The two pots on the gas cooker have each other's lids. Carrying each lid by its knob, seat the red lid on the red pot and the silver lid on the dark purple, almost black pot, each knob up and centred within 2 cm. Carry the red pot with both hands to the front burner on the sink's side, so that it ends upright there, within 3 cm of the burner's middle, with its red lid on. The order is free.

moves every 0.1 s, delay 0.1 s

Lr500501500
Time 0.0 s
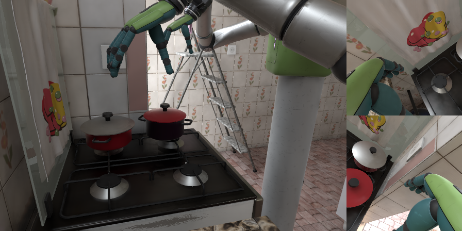C518 R503517487501600500402501478096t515488623i521606624m504606625r487607622l472604602e543510567 L484521378500600500598500521096t515512623i521394624m504394625r487393622l472396602e569509334

L496504506500501500500t500494501i500506501m500506500r500506500l500504502
L490509515500503500500t500489501i500511501m500512500r500512500l500509504
L484515523500505500500t500489501i500512501m500512500r500512500
L481519529500507500500t500488500i500512500m500512500r500512500
L478521534500508500500t500488500i500511500m500512500r500512500l501505503
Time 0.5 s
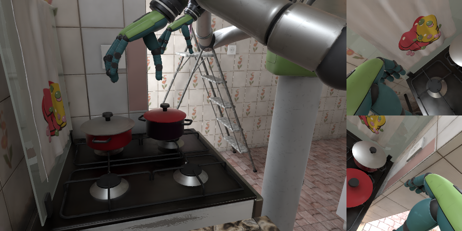C518 R503517487501600500402501478096t515488623i521606624m504606625r487607622l472604602e543510567 L479526385500600500599500515080t515501624i521406626m504405625r487405622l472404606e564510336

L476523537500508500500t500488500i500511500m500512500r500512500l501510503
L476524537500508500500t500494500i500502500m500501500r500506500
L476523536500508501500t501483499i500508500m500504500r500504500l500509501
L476523537501508501500t500497500i500503500m500503500
L476523537501508500500t500491499i500507499m500505499
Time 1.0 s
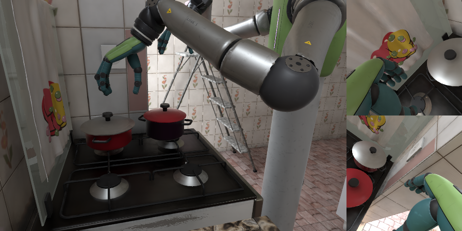C518 R503517487501600500402501478096t515488623i521606624m504606625r487607622l472604602e543510567 L465540407500600500600500498048t516481624i521420626m504417625r488418622l473417609e547524353

L476523537500508500500t499505500i500499500m500502500
L476523537500508501500
L477522536500508501500
L478522534500507501500
L481519529501506501500
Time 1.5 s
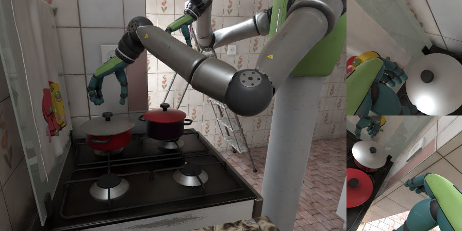C518 R503517487501600500402501478096t515488623i521606624m504606625r487607622l472604602e543510567 L453551426500600500599500484052t515486624i521420626m504419625r488419622l472417609e538530366

L484515523501505500500
L490509515500503500500
L496504506
hold
hold
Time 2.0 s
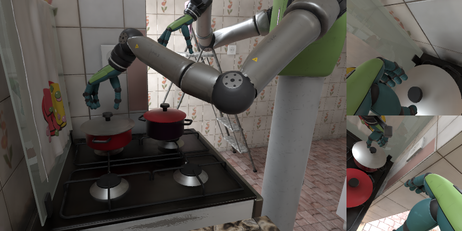C518 R503517487501600500402501478096t515488623i521606624m504606625r487607622l472604602e543510567 L447556434500600500598500478052t515486624i521420626m504419625r488419622l472417609e533532376

L500501500
L500509501
L500518502
L500519502
L500516502
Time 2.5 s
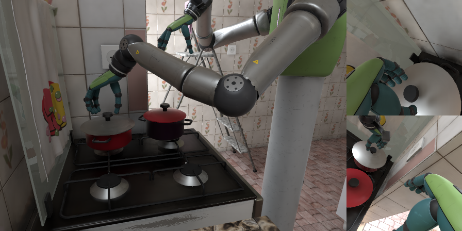C518 R503517487501600500402501478096t515488623i521606624m504606625r487607622l472604602e543510567 L447561435500600500598500478052t515486624i521420626m504419625r488419622l472417609e534534376

L500512502
L500509501
hold
L500502500
hold
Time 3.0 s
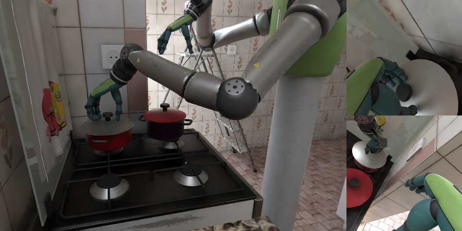C518 R503517487501600500402501478096t515488623i521606624m504606625r487607622l472604602e543510567 L447566436500600500598500478052t515486624i521420626m504419625r488419622l472417609e535536377

hold
Lt500497500i500503500m500503500r500503500l500503500
Lt500492500i500508500m500508500r500508500l500509500
Lt500488500i500512500m500512500r500512500l500513500
Lt500489500i500513500m500512500r500512500l500513500
Lt500490500i500512500m500512500r500512500l500510500
Lt500492500i500506500m500505500r500505500l500505500
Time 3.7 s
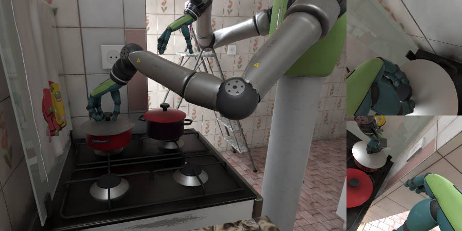C518 R503517487501600500402501478096t515488623i521606624m504606625r487607622l472604602e543510567 L447566436500600500598500478028t515475624i521433626m504432625r488431622l472431609e535536377

Lt500501500r500505500l500504500
Lt501495498i500505498m500499499r500505500l500504500
Lt502489496i500508497m500502498
Lt502483495i499509497m500503498
L500499500
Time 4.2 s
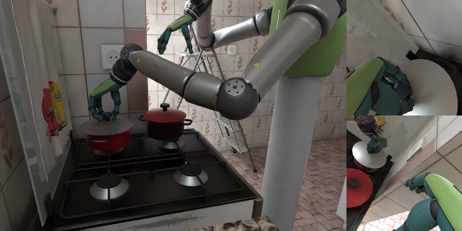C518 R503517487501600500402501478096t515488623i521606624m504606625r487607622l472604602e543510567 L447566435500600500598500478021t515473624i521436625m504437624r488440622l472438609e535536377

L500494500i499510498m500502500l500501500
L500488500m500503500
L500483500r500501500
L500481500t502487497
L500488500
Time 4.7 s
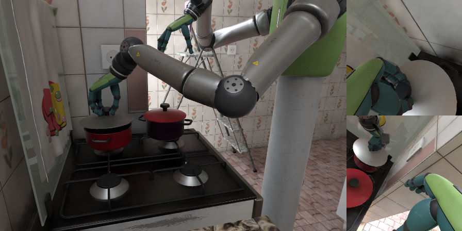C518 R503517487501600500402501478096t515488623i521606624m504606625r487607622l472604602e543510567 L447560435500600500598500478019t515471623i521436626m504438625r488441622l472439609e534534377

L500496501
hold
hold
L507500490500498500500
L515501479500495500500
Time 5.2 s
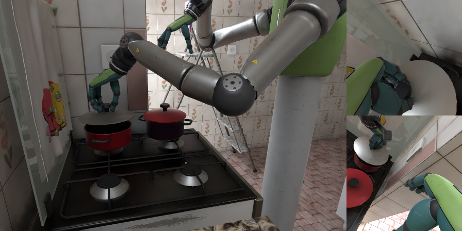C518 R503517487501600500402501478096t515488623i521606624m504606625r487607622l472604602e543510567 L447559435500600500598500478019t515471624i521436626m504438625r488442622l472439609e533534377

L522503469500493500500
L525503465501492501500
L526503462501491500500
L524503459500490500500
L515503456500490500500
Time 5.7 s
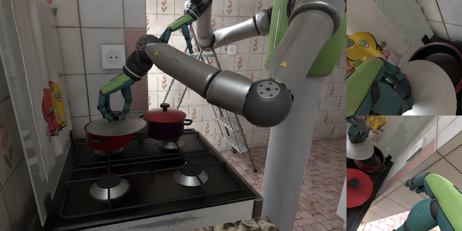C518 R503517487501600499402501478096t515488623i521606624m504606625r487607622l472604602e543510567 L461561414499600501600501496019t515471624i521436626m504438625r488442622l472439609e549534359

L505503453500491500500
L497503452500491500500e515485478
L491504452500492500500
L490510454500492500500
L491518460500492500500
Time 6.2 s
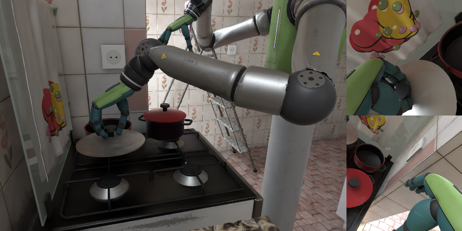C518 R503517487501600499402501478096t515488623i521606624m504606625r487607622l472604602e543510567 L460564389499600501599501512019t515471624i521436626m504438625r488442622l472439609e558528348

L494527474
L497532489
L500529498
L500523500
L500517500t502488497m500503498
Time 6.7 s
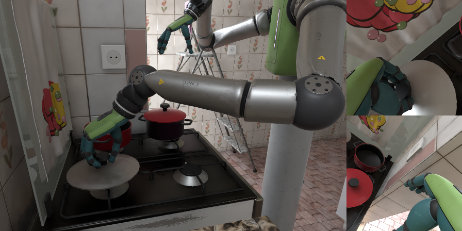C518 R503517487501600500402501478096t515488623i521606624m504606625r487607622l472604602e543510567 L458577382499600501599501516019t515471624i521436626m504438625r488442622l472439609e561530349

L500512500
L501506500
hold
hold
hold
Rt500505501i500495501m500494500r500495500l500496502 L500500500t501494499i500505499m500501500
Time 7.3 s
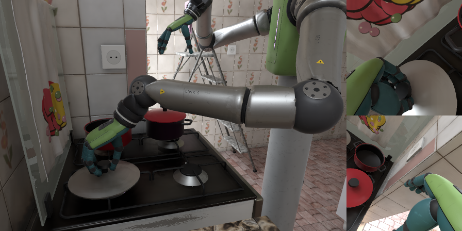C518 R503517487501600500402501478096t515488623i521606624m504606625r487607622l472604602e543510567 L458582382499600501599501516019t515471624i521436626m504438624r488442622l472439609e561532350

Rt500511501i500489501m500489500r500489500l500492504 Lt501500500i500501500m500501500
Rt500511501i500488501m500488500r500488500l500492504 Lt500501500i500499500m500499500r500499500l500499500
Rt500513500i500488500m500488500r500488500 Lt500501500i500498500m500498500r500498500l500498500
Rt500512500i500489500m500488500r500488500l501494503 Lt500501500i500497500m500497500r500497500l500497500
Rt500512500i500489500m500488500r500488500l501490503 Lt500502500i500497500m500497500r500496500l500496500
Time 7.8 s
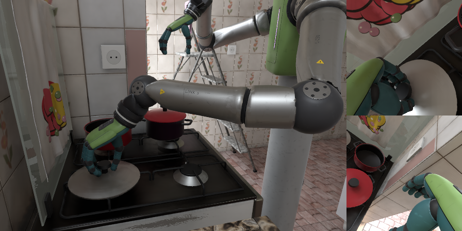C518 R503517487501600500402501478074t515503624i521590626m504592625r488592622l472596607e543510567 L458582382499600501599501516024t515474624i521434626m504437624r488440622l472438609e561532350

Rt500513500i500489500m500488500r500488500l500486502 Lt500509500i500490500m500489500r500491500l499487500
Rt500512500i500488500m500488500r500488500l500485501 Lt500511500i500489499m500487500r500485500l500485500
Rt500501500i500497500m500497500r500494500l500493500 Lt500508500i500492499m500488500r500487500l500487500
Rt500508499i500495499m500498499r500494500l500494500 Lt500503500m500495500r500491500l501493500
Rt500499500i500497500m500498500r500498500l500498500 Lr500496500
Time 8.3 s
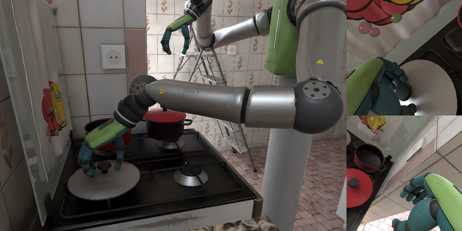C518 R503517487501600500402501478046t515516624i521576625m504577625r488576622l473578609e543510567 L458582382499600501599501516047t515484624i521423625m504422625r488424622l472421609e561532350

Rt500503500i500496500m500495500r500497500l500497500
Rt500499500i500501500m500499500r500499500 Lm500501500
Rt501515498i500493499m500497500
Rt500502500i500499500m500499500
Rt500505500i500496500m500498500 Lm500500501
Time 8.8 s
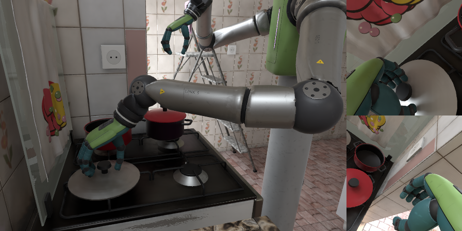C518 R503517487501600500402501478032t515525624i521571625m504573625r488573622l472575609e543510567 L458582382499600501599501516046t515484624i521423625m504423625r487422622l472420609e561532350

R499504495t499495501i500503500 L500493500501502500500
R496510485499502501500i500502500 L500480500502507501500
R494517475497503502500t500497500 L499472501503511501500
R493522468497504503500 L499469505503514501500
R491525465496505503500 L499475509504517501500
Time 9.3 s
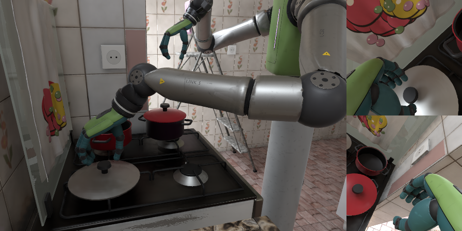C518 R501524477498600496402498482036t515522624i521572625m504572625r488573622l472575609e541514560 L458571383498600505600502501046t515484624i521423625m504423625r487422622l472420609e561526345

R491527462496505503500 L499485510504517501500
R490528462496505503500 L499494511504517501500
R489527461496505503500 L499497512505517501500
R487528463496505503500e498512471 L499498514505517502500
R482529465496505504500e499510473 L499499515505517502500
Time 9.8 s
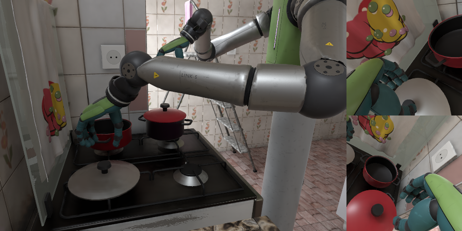C518 R496538458494599490401493491036t515521624i521572625m504572625r488573622l472575609e540522546 L458567389499599512596505472046t515484624i521423625m504423625r487422622l472420609e560524344

R476529470496505504500 L499500515504517501500
R471528473496504503500 L498500515504517501500
R468527476496504503500e499505476 L498500515505517501500
R467528477497504503500e493492479 L499500515504518502500
R467527477497504503500e488480480 L499500516504518502500
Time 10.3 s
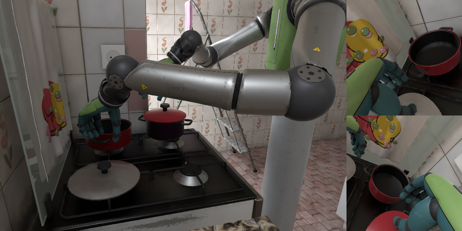C518 R481553442487598484401487500036t515521624i521572625m504572625r488573622l472575609e539526532 L457566397501598521581511443046t515484624i521423625m504423625r487422622l472420609e556526348

R468525479496504503500e488477479 L498500516504517501500
R472521482497504502500e493487477 L498500516504517501500
R477517486498503502500e500498477 L499500515505517501500
R485512491498502502500e502502485 L499500515505517501500
R493505497 L498500516504517502500
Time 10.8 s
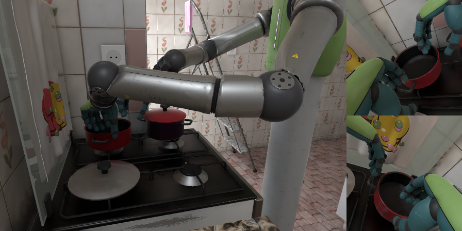C518 R466566431482597481402483508036t515521624i521572625m504572625r488573622l472575609e536519517 L456566407507596528555519419046t515484624i521423625m504423625r487422622l472420609e546530358

L498499516504517502500
L498499515504517501500
R500500500 L498500515504517501500
L498500516504517501500
L499500512503513501500
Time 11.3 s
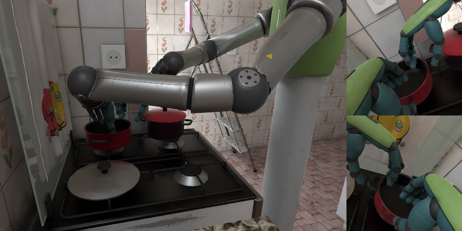C518 R466566431482596481402483508036t515521624i521572625m504572625r488573622l472575609e536519517 L455566415513594532528527408046t515484624i521423625m504423625r487422622l472420609e536529367

L499499506501506501500
hold
hold
L500501500
hold
R500502500 L500503500t500497501i500502501m500503500r500503500l500502500
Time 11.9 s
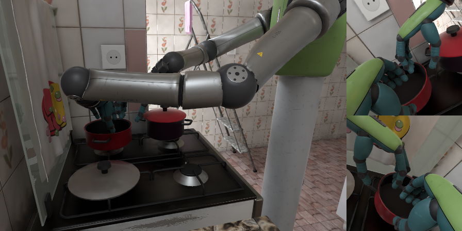C518 R466566431482596481402483508036t515521624i521572625m504572625r488573622l472575609e536519517 L455566418515594532520529406046t515484624i521422625m504423625r487422622l472420609e532528372

R499514499 L500513501t500495501i500504501m500505500r500505500l500504500
R498525499 L499525501t500495500i500504500l500504500
R499529499 L499529501m500502499l500504500
R499526500 L499525501i500502500m500501500
R500519500 L499518502i500501500
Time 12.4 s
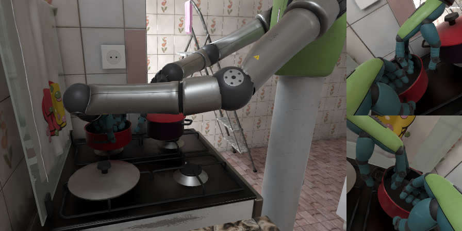C518 R465576431482596481402483508036t515521624i521572625m504572625r488573622l472575609e538523515 L455576418515594532520529406036t515478624i521427625m504427625r488427622l472424609e531530375

R500512500 L499512501
R500506500 L500506500
Re498497499
hold
L500500500
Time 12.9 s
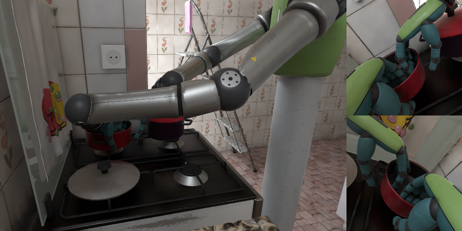C518 R465581431481596481402483508036t515521624i521572625m504572625r488573622l472575609e539525513 L455581418515594532520529406036t515478624i521428625m504428625r488427622l472425609e531531378

Rt500502500i500498500m500498500r500497500l500498500 Lt500498500i500503500m500503500r500503500l500503500
Rt500505500i500496500m500495500r500495500l500495500 Lt500496500i500505500m500505500r500505500l500505500
Ri500496500r500495500 Lt500496500m500505500r500505500
Rt500504500i500496500m500495500r500495500l500495500 Lt500496500i500505500m500505500r500505500l500505500
Rt500503500i500496500m500495500r500495500l500495500 Lt500496500i500505500m500505500r500505500l500505500
Rt500503500i500496500m500495500r500495500l500495500 Lt500496500i500505500m500505500r500505500l500505500
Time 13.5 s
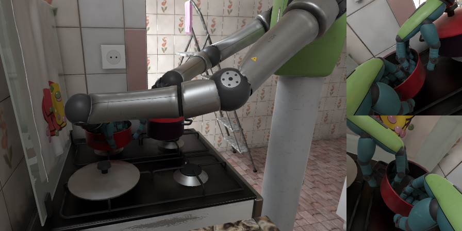C518 R465581431482596481402483508026t515526624i521568625m504566625r488567622l472570609e539525514 L455581418515594532520529406025t515474624i521434625m504434626r488433622l472431609e531531378

Rt500503500i500496500m500495500r500495500l500495500 Lt500496500i500505500m500506500r500505500l501506500
Rt500504500i500496500m500495500r500495500l500499500 Lt500496500i500505500m500506500r500506500l501506500
Rt500504500i500496500m500495500r500495500 Lt500496500i500505500m500506500r500506500l501500500
Rt500504500i500496500m500495500r500495500l500501500 Lt500496500i500505500m500506500r500506500
Rt500504500i500496500m500495500r500495500 Lt500496500i500505500m500506500r500506500l499498500
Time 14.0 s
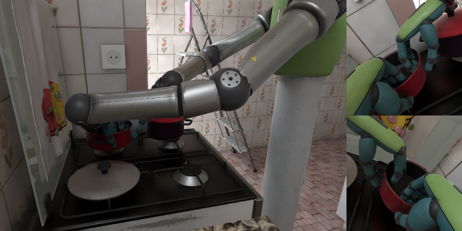C518 R465581431482596481402483508015t515531624i521562625m504559625r488560622l473566609e539525514 L455581419515594532520529406012t515468624i521441625m504442626r488441622l473437610e531531378

Rt500504500i500495500m500495500r500495500 Lt500495500i500501500m500506500r500506500
Rt500504500i500495500m500495500r500494500 Lt500495500
Rt500504500i500495500m500495500 Lt500495500m500502499
Rt500502500i500495500m500497500r500499499 Lt499495500
Rt500501500m500499500r500498499 Lt499497500i500502500m500502499l500501500
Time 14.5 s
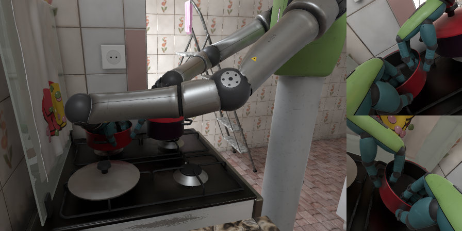C518 R465581431482596481402483508003t515536624i521555625m504552626r487553623l473566609e539525514 L455581418515594532520529406003t516463625i521442626m504448626r487447622l472436610e531531378

Rt501511496i500496498m500497498r500497499l500499500 Lt500489496i500507498m501506498r500503499
Rt502521492i499492496m500495497r501497499 Lt501479491i499513495m501508496r501505498l501502499
Rt503525489i499489494m501493496r501495498l500498500 Lt503472486i499516493m501510495r501506497l501503499
R499500500t503526488i499488494m501493496r501494498 Lt502473487
R499499500i499489495r500495498l500498500 L500499500m501510495l500501500
R499493500m500493496l500498499 L500493500
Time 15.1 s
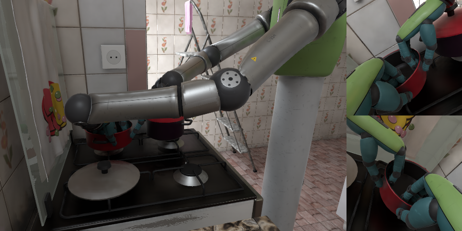C518 R465581431482596481402483507000t516538624i521551624m505551625r488553622l473565609e539525513 L455581418515594532520529406000t516460624i521444625m503449626r487448622l473438609e531531378

R500486500r501495498l500497499 L500485500
R500480500r501494497 L500480500
R499479501l500499500 L500479500e501494491
R499486500 L500486500
hold
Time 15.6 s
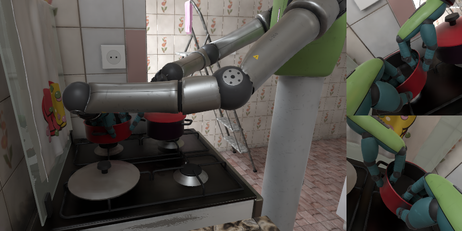C518 R465573430482596480402483507000t515538624i520551624m504551625r487552622l472564609e537522515 L454573418515594531520528406000t517460624i521444625m504449626r487448622l473437609e531529375

hold
hold
R509500495500498500500 L511500493500497500500
R518500489500495500500 L522500486500494500500
R527500483500492501500e501503504 L532499480500491501500
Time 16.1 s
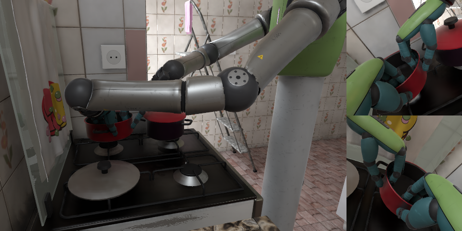C518 R468572429483596479402483504000t515538624i520552624m504551625r487552622l472565609e537522516 L458572417515594532522528407000t517460624i521444625m504449626r487448622l472437609e533530372

R530500482500490501500e501503504 L536499477500489501500
R532499480500489501500e502504502 L539499476501488501500
R534500479500489501500e502504500 L540500475501488501500t500476490i499513495
R534500480500490501500e502504500 L540499477500489500500t501474488i499515494
R533500481500490500500e502504499 L539499479500489500500
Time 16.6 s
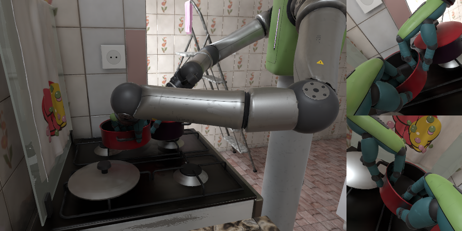C518 R487572417486596475403481483000t515539623i520552624m504551625r487552622l472565609e538525518 L480572403506594534542528414000t516461624i521444625m504449626r487448622l473437609e566531347

R534500483500489500500e504508500 L541499481500489501500
R536500485500489500500e509515500 L542499483500489501500l499501500e556489481
R536499488500490500500t502524489i500490495l500498500e509514501 L543499486500489500500t500476490i498513495m501509496e557496490
R537499489500489500500e506510502 L544500488501489499500t500480492i499511496m501508497r501504498
R538499489500489500500e510515502 L545500489501489500500t500477490i499512495m500508496r501505498l500502500
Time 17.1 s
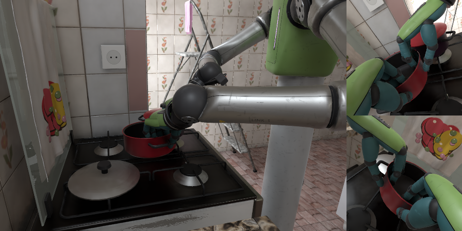C518 R504572410491596473408481465000t515539623i519552624m504551625r487552622l472564609e541529518 L500571395499594534557528423000t516461624i521445625m505449626r487448622l472437609e590526338

R538499490500489500500e511516500 L545499490500488500500t501474488i499513494m500509495
R538498490500489500500e510514500 L545499490500488500500t501472487i499514494
R536500491500490500500e513516498 L543501491500489500500i499513494
R530508492500492500500e514517498 L536508493500491499500l500503500e550506523
R521515494500494500500e516518498 L525515495501493500500e536518528
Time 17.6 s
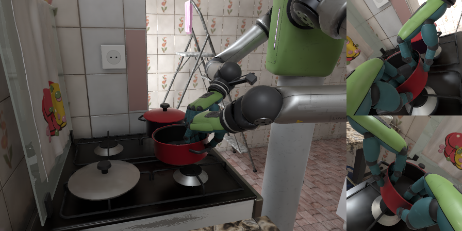C518 R525572405496596472418481447000t515539623i519552624m504551625r487552622l472564609e547537519 L524571389491594532572528437000t516461624i521445625m504449626r488449622l472437609e623523342

R511518497e518519499 L513519497501496500500e520518523
R504517499e514514499 L505518500
R500515500t502523490i501489496m501492496l500498500e508508500 L500515501
R500510500 L499510501l501504499
R500505500500500500500 L500505500
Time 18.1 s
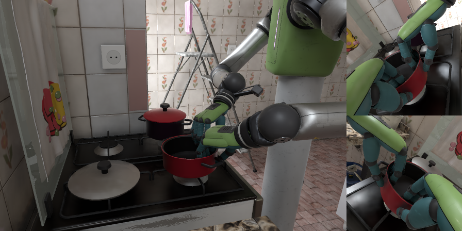C518 R529580404497596472420481443000t515539623i521552625m505551625r487552622l472564609e554545519 L529580388490594533575528440000t516461624i520446625m504450626r488449622l473438610e632529351

R500502500
Ri499491496l499498499 Li500512495l499502500
hold
R500502500t501518493i499493497m500494497r501496498l500498500 L500501501t500479491i500509496m500507496r501504498l499501500
Rt500506498i500497499m500498499r500499500l500500501 Lt500493498i499503499m500502499r500501499l500501500
Rt500499500i500501500m500501500r500501500l500501500 Lt500501500i499500500m500499500r500499500l500500499
Rt500499500r500502500l500502500 Lt500501500i500499500m500498500r500498500l500499500
Rt500499500i500502500m500502500r500502500l500503500 L500502500t500501500i500498500m500498500r500498500l500498500
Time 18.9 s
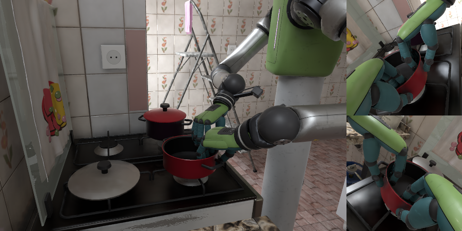C518 R529581404498596471420481443001t516537624i522553625m505552625r487553622l473563609e554545519 L529580388490594533575529440002t516464625i520445625m504449626r488448622l473438609e632530351

Rt500498500i500502500m500503500r500503500l500503500 Lt500501500i500497500m500497500r500497500l500497500
Rt500494500i500507500m500508500r500508500l500504500 Lt500505500i500494500m501493500r500493500l500494500
Rt500488500i500514500m500513500r499512500l499507500 Lt499511499i500488500m501486500r500490499l500491500
Rt500485500i500516500m500516500r500515500l500512500 Lt499515499i501484500m500487499r500487500l500488500
Rt499490500m499512500r500512500l500509500 Lt499511499i501488500m500487499l500490500
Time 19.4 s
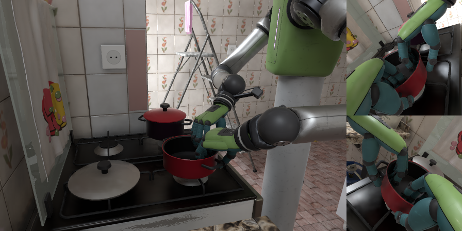C518 R529581404498596471420481443025t516526624i522567625m505565625r487565622l472573610e554545519 L529581388490594533575529441024t515473624i520433625m504436626r488437621l473428609e632530351

Rm499507500l500504500 Li501495500r500490500l500495500
Ri499502500l500498500 Lt500501500m500495500r500494500l500501500
R500498500 L500497500
R500487500501500500500 L500487500499498499500
R499475500 L499474500499496499500
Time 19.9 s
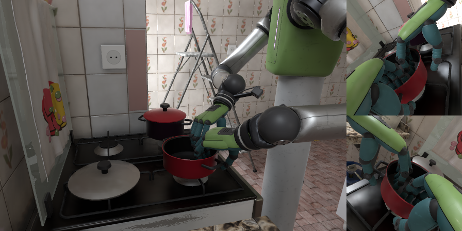C518 R529579404498596472420481443036t515521624i521572625m504572625r487572622l472575610e554545518 L529578388490594532576528442036t515479624i521428625m504428625r488427622l473425609e632529350

R496467505502501501500 L496464501498494499500e504498501
R492465512503501501500 L491461500497492498500e498501500
R484472523504501501500 L478472498496489496500e483499489
R476481533505501501500e484481526 L464486497496486496500
R472487537505500501500e479472533 L455497496496485496500
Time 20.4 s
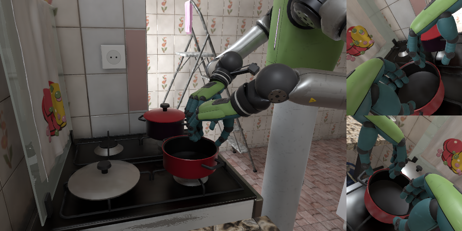C518 R524564412495597477419483443036t515521624i521572625m504572625r487572622l472575610e548539521 L522563387490596526585522452036t515479624i521428625m504428625r488427622l473425609e630527348

R472489538504500502500e481471534 L452504495495484496500
R473490538504501501500e489478533 L450507495495484496500
R473489539505501501500 L450507495495485496500
R473489538505501501500 L450507494495485496500e447509500
R472489538504501501500 L450508494494484496500e447512506
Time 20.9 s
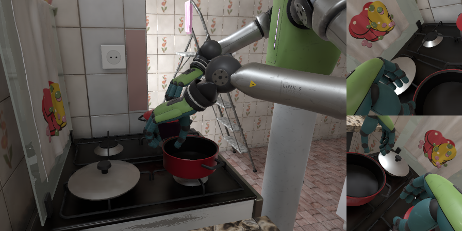C518 R507558435492599486419486443036t515521624i521572625m504572625r487572622l472575610e540524542 L492566384493599514598510480036t515479624i521428625m504428625r488427622l473425609e598531341

R474491537504500501500 L450508495494484496500e447512511
R476491534504500501500 L450508495495485496500e448513516
R479492528503501501500 L452508495495485496500
R484494522502501501500e503497513 L456508496495486497500
R492497512e503502506 L463507497496489497500
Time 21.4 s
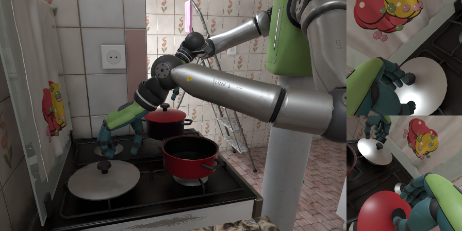C518 R495554451490599492419488443036t515521624i521572625m504572625r487572622l472575610e540518552 L468570381498600504600502506036t515479624i521428625m504428625r488427622l473425609e574536347

R498500504501500500500e501502501 L471505498497492498500
L484503499498495499500
L495502500
L500501501
hold
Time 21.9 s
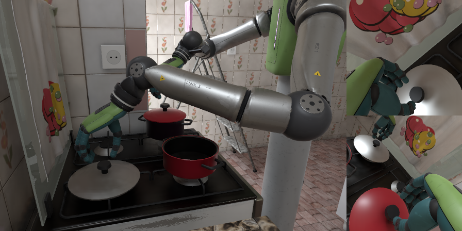C518 R494553454490599493419488443036t515521624i521572625m504572625r487572622l472575610e541518554 L458572379500600500599500516036t515479624i521428625m504428625r488427622l473425609e561538355

hold
hold
R500510499t500494500i500506500m500507500r500507500l500506500 L500510503t500506500i500494500m500494500r500494500l500494500
R501519499t500492500i500508500m500508500r500508500l500508500 L499519506t500508500i500492500m500492500r500492500l500492500
R501521499m500507500 L499520504
R501517499 L500516501
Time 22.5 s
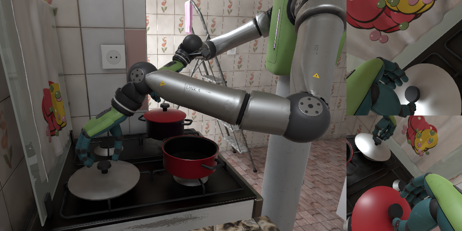C518 R494557453490599493419488443045t515517624i521577625m504577625r487578622l472580610e542521554 L458576381500600500599500516045t515483624i521423625m504423625r488423622l473420610e562540357

R501513499 L501514500
R501510500 L500510500
R500505500 L500505500
hold
L500500500
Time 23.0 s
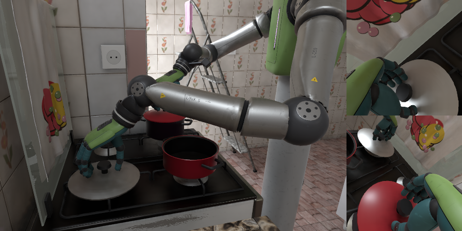C518 R494564453490599493419488443052t515513624i521580625m504580625r487580622l472583610e543524553 L458582381500600500599500516052t515487624i521420625m504420625r488420622l473417609e563542358

hold
Rt500504500i500497500m500497500r500497500l500499500 Lt500496500i500503500m500503500r500503500l500501500
Rt500509500i500492500m500492500r500491500l500493500 Lt500491500i500508500m500508500r500508500l500507500
Rt500513500i500488500m500488500r500488500l500489500 Lt500487500i500512500m500512500r500512500l500511500
Rt500511500i500489500m500488500r500487500l500490500 Lt500489500i500511500m500512500r500512500l500510500
Rt500509500i500489500m500489500r500493500l500490500 Lt500490500i500511500m500511500r500511500l500510500
Rt500508500i500496500m500495500r500494500l500496500 Lt500499500i500504500m500505500r500505500l500504500
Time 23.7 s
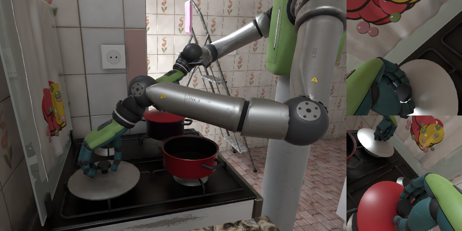C518 R494564453490599493419488443030t515524624i521569625m504569625r487569622l472573610e543524553 L458582381500600500599500516030t515475624i521431625m504431625r488431622l473427610e563542358

Rt501500500i500501500m500500499l500494500 Lt500505500i500504500m500504500r500504500l500505500
Rt501507498i500498499m500499498 Lt500497499i500501499m500500499r500504500l500506500
Rt501512496i500493498m500496498 Lt501490498i499505499m500501499
Rt501514496i500492498 Lt502482496i499507498m500502499
Rt501513496i500490497m500493498r500499500l501498500 L500499500i499508498m500503499
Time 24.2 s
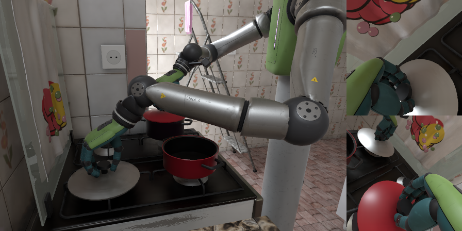C518 R494564453490599493419488443024t515528624i521567625m504567625r487563622l472565610e543524553 L458582381500600500599500516022t515473624i521435625m504437625r488439622l473436610e563542358

R500494500t501512497r500498500 L500494500t501485496i500510497m500504499r500501500l500502500
R500488500t501509498i499492498 L500488500i500511497m500504499
R500483500t500504500i499494499m501498500 L500483500r500501500
R500482500 L500482500i499511497r500501500
R500489500t501508498e496492501 L500488500
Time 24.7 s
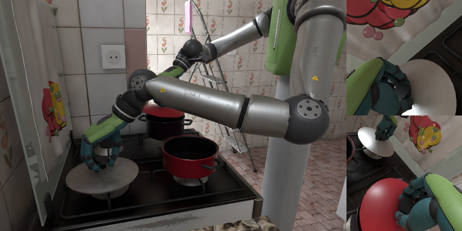C518 R494558453490599493419488443019t515530623i521565624m504563624r487561622l473563610e542521553 L458577381500600500599500516018t514470624i522436625m504439624r488441622l473439610e562540357

R500495500t501511497i499494499
R500499500t502513496i499493498
hold
R501500498t501513496i500490497m500496499r500498500l500497500
R504500488500498500500i500490498
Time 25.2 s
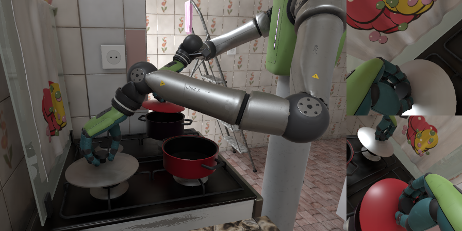C518 R494556453490599493419488443018t515531623i521565625m504563625r487561622l473563610e541520553 L458575381500600500599500516018t514470624i521436625m504439624r488441622l473439610e561540357

R508501476501495499500
R512501465501493498500
R514500459501492498500
R516500454501491498500e490497464
R516501453501491499500e490493462
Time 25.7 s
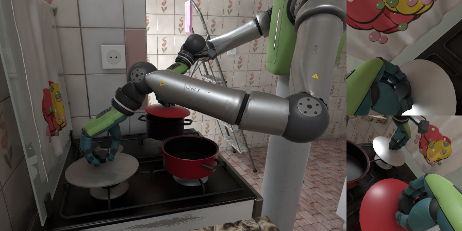C518 R499557439493600494424491435018t515531623i521564625m504562625r487559622l473560610e538521542 L458575381500600500599500516018t514470624i521436625m504439624r488441622l473439610e561540357

R517501452501491499500e488484462
R517500453501491498500e490484461 Lt503486496
R516500453501491498500e496491459
R516501453500491498500e500496459
R514504459500492498500
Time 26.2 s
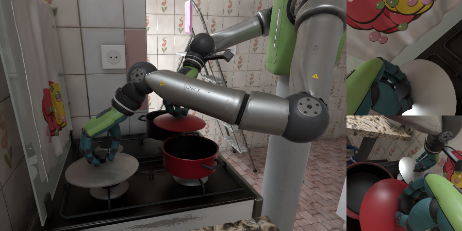C518 R509557413498600495437495423018t515531623i521564625m504562625r487559622l473560610e533515520 L458575381500600500599500516018t515470624i521435625m504439624r488441622l473439610e561540357

R512507466500493499500
R507513480e508510480
R503518492500499500500e508514492
R500516499
R500511500
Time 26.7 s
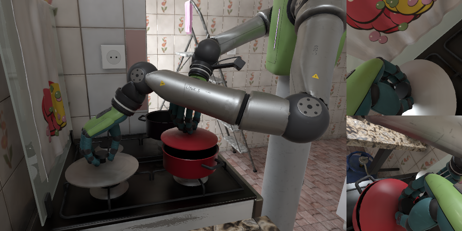C518 R514564398500600496445497417018t515531623i521564625m504562625r487559622l473560610e537518506 L458575381500600500599500516018t515470624i521435625m504439624r488441622l473439610e561540357

R500506500
Rt502513496
hold
hold
Rt501507499i499495499m500498500
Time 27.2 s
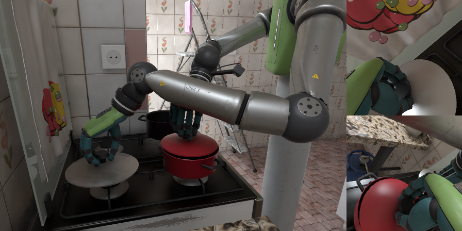C518 R514566398500600496444497417018t515531623i521564625m504562625r487559622l473560610e537519506 L458575381500600500599500516018t515470624i521435625m504439624r488441622l473439610e561540357

Rt499500500i500499500m500500501
Rt500499500i500501500m500501500r500501500l500501500
Rt500499500i500502500m500502500r500502500l500502500
Rt500499500i500502500m500503500r500503500l500503500
Rt500498500i500503500m500504500r500504500l500504500
Rt500491500i500509500m500511500r500513500l500512500
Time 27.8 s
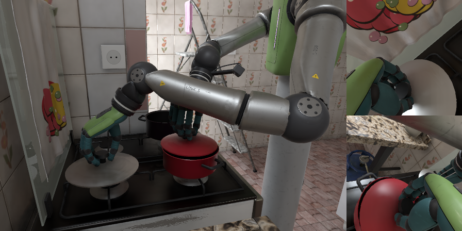C518 R514566398500600496444496417022t515528624i521566625m504564625r487561622l473562610e537519506 L458575381500600500599500516018t515470624i521435625m504439624r488441622l473439610e562540357

Rt500489501i500512500m500513500l500513500
Ri500509500m500513499r500510500l501512500
Ri500504500m500505500r500507500l500508499
hold
Rm500498501
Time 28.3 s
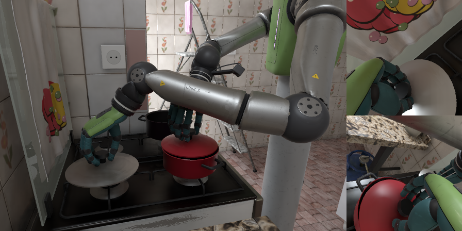C518 R514566398500600496444496417047t514517625i521578625m504579625r487575622l473577610e537519506 L458575381500600500599500516018t515470624i521435625m504439624r488441622l473439610e561540357

R500493500
R500480500500502500500t501500500
R501469506500503500500 L500493500t502487497m500503499
R501464515501504500500e490482513 L500481501500502500500
R500470528501505500500e486475526 L503474508500504500500
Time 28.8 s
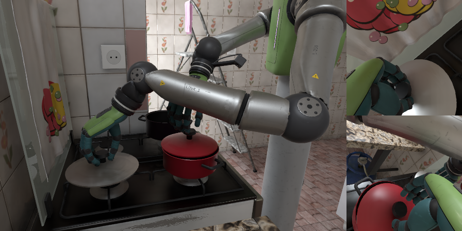C518 R514556400500600496442496419046t515516625i521578625m504577626r487577622l473580609e535514509 L458573381500600500599500516018t515470624i521436625m504439624r488441622l473439610e561539356

R501481542501505500500e488480540 L510475520500507500500
R502491551501505499500e494492547 L517483533500509500500
R502494552500505499500e499499548 L520490540500510500500
R501495553500505499500e502499549 L522494543500510499500
R501495553501505499500 L522495544500510499500
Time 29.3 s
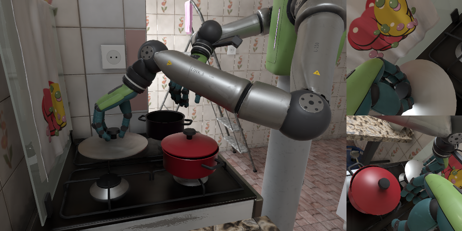C518 R515548424500600496434497425046t515516625i521578625m504577626r487577622l473580609e532509533 L465563397499600500600501500018t515471624i521436625m504439624r488441622l473439610e561539356

R501495553502505500500 L522494544501511500500
R502495553502505500500 L522494544501511500500
R502495553501505499500 L522495544500510499500
R501495553501504499500e519502546 L522495544500510499500
R501495552501504499500e522500546 L522495544500511500500
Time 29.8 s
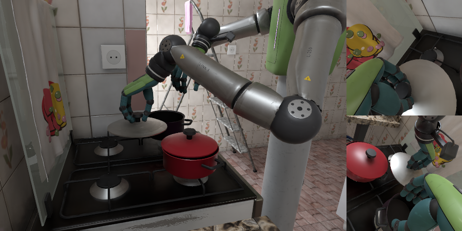C518 R515545453500600498427498431046t515516625i521578625m504577626r487577622l473580609e539509559 L477560421500600500598500481018t515471624i521436625m504439624r488441622l473439610e559543362

R502495552501505500500e524495545 L522494544500511500500
R502494553501505500500e527492545 L522494544500510499500
R502495552501505499500e530491543 L522494543500510499500
R501495551501505499500e532490541 L521497541500510500500
R501495548501504500500e533489537 L518501536500509500500
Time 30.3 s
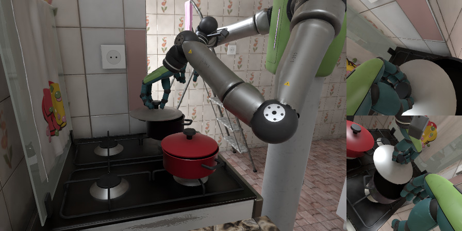C518 R516542482500600499421499438046t515516625i521578625m504577626r487577622l473580609e554505584 L490557445500600500592500462018t515471624i521436625m504439624r488441622l473439610e553548372

R501495543501504500500 L512507525500506500500
R501495536501503500500 L506515512501503499500t501487496
R501497524 L502518504
R500499510500501499500 L500514500500500500500
L500509500
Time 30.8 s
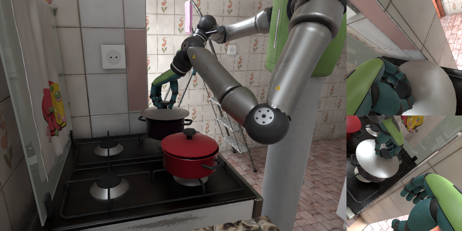C518 R516540500499600500418500442046t515516625i521578625m504577626r487577622l473580609e566501595 L494562454500600500589500455018t515471624i521436625m504439624r488441622l473439610e554550376

Li500509498
hold
hold
Lt501493498i499505499m500501499
Lt499500500i499500500m500501500
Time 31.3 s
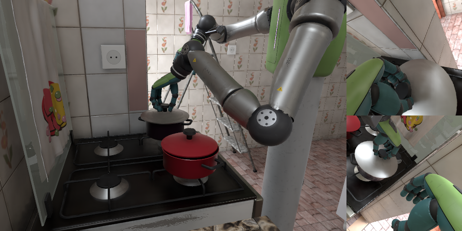C518 R516540501500600500418500443046t515516625i521578625m504577626r487577622l473580609e567501595 L494564454500600501589500455020t514473624i521436625m504439625r488441622l473439610e555551375

Lt500501500i500499500m500499500r500499500l500499500
Lt500501500i500498500m500498500r500498500l500498500
Lt500502500i500497500m500497500r500497500l500497500
Lt500502500i500496500m500496500r500496500l500496500
Lt501508500i500489501m500489500r500491500l500491500
Lt501509500i500484501m500483500r500485500l499484500
Lt501508500i500483500m500483500r500487500l500486500
Li500487500m501487500r500491500
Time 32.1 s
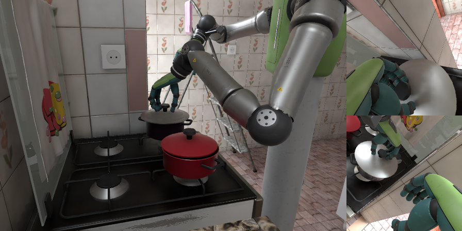C518 R516540501500600500418500443046t515516625i521578625m504577626r487577622l473580609e567501595 L494564454500600500589500455042t515481624i521423625m504425624r488428622l472425610e555551375

Li500496500m501492500
Li500505501m501497501
L500495500i500507500m500504501
L500484500i500506500m499507501
L502474499i500503500
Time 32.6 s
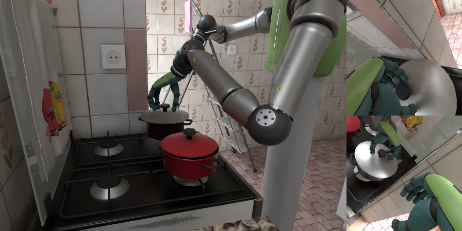C518 R516540501500600500418500443046t515516625i521578625m504577626r487577622l473580609e567501595 L494562454500600500589500455049t515484624i521421625m505418625r487423622l473420610e555551376

L506468498
L513466495
L523469491
L528472488
L528476488e497492490
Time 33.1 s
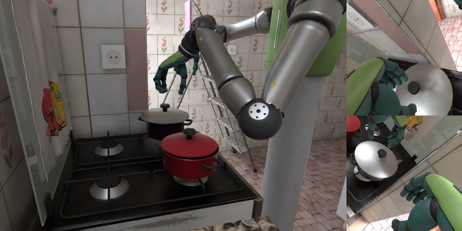C518 R516540501500600500418500443046t515516625i521578625m504577626r487577622l473580609e567501595 L502546451500600500589500455046t515484624i521423625m504422625r487423622l473420610e549547376

L525480490e493485485
L521484492e491481483
L514489494e493485487
L505495497e496493494
hold
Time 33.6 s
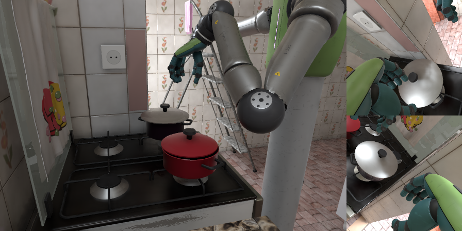C518 R516540501500600500418500443046t515516625i521578625m504577626r487577622l473580609e567501595 L513537447500600500589500455046t515484624i521423625m504422625r487423622l473420610e547540369

hold
L500500500
hold
hold
hold
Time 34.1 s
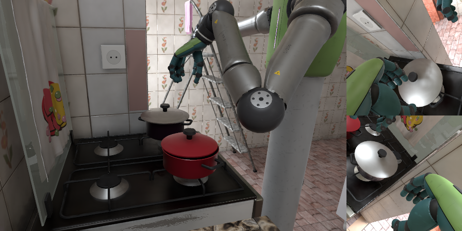C518 R516540501500600500418500443046t515516625i521578625m504577626r487577622l473580609e567501595 L513537447500600500589500455046t515484624i521423625m504422625r487423622l473420610e546540368

hold
hold
hold
hold
hold
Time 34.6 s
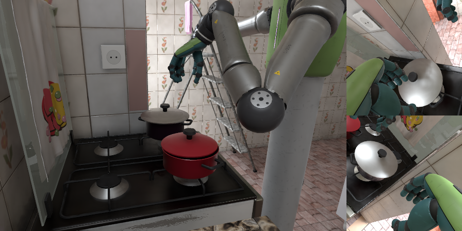C518 R516540501500600500418500443046t515516625i521578625m504577626r487577622l473580609e567501595 L513537447500600500589500455046t515484624i521423625m504422625r487423622l473420610e546540368

done
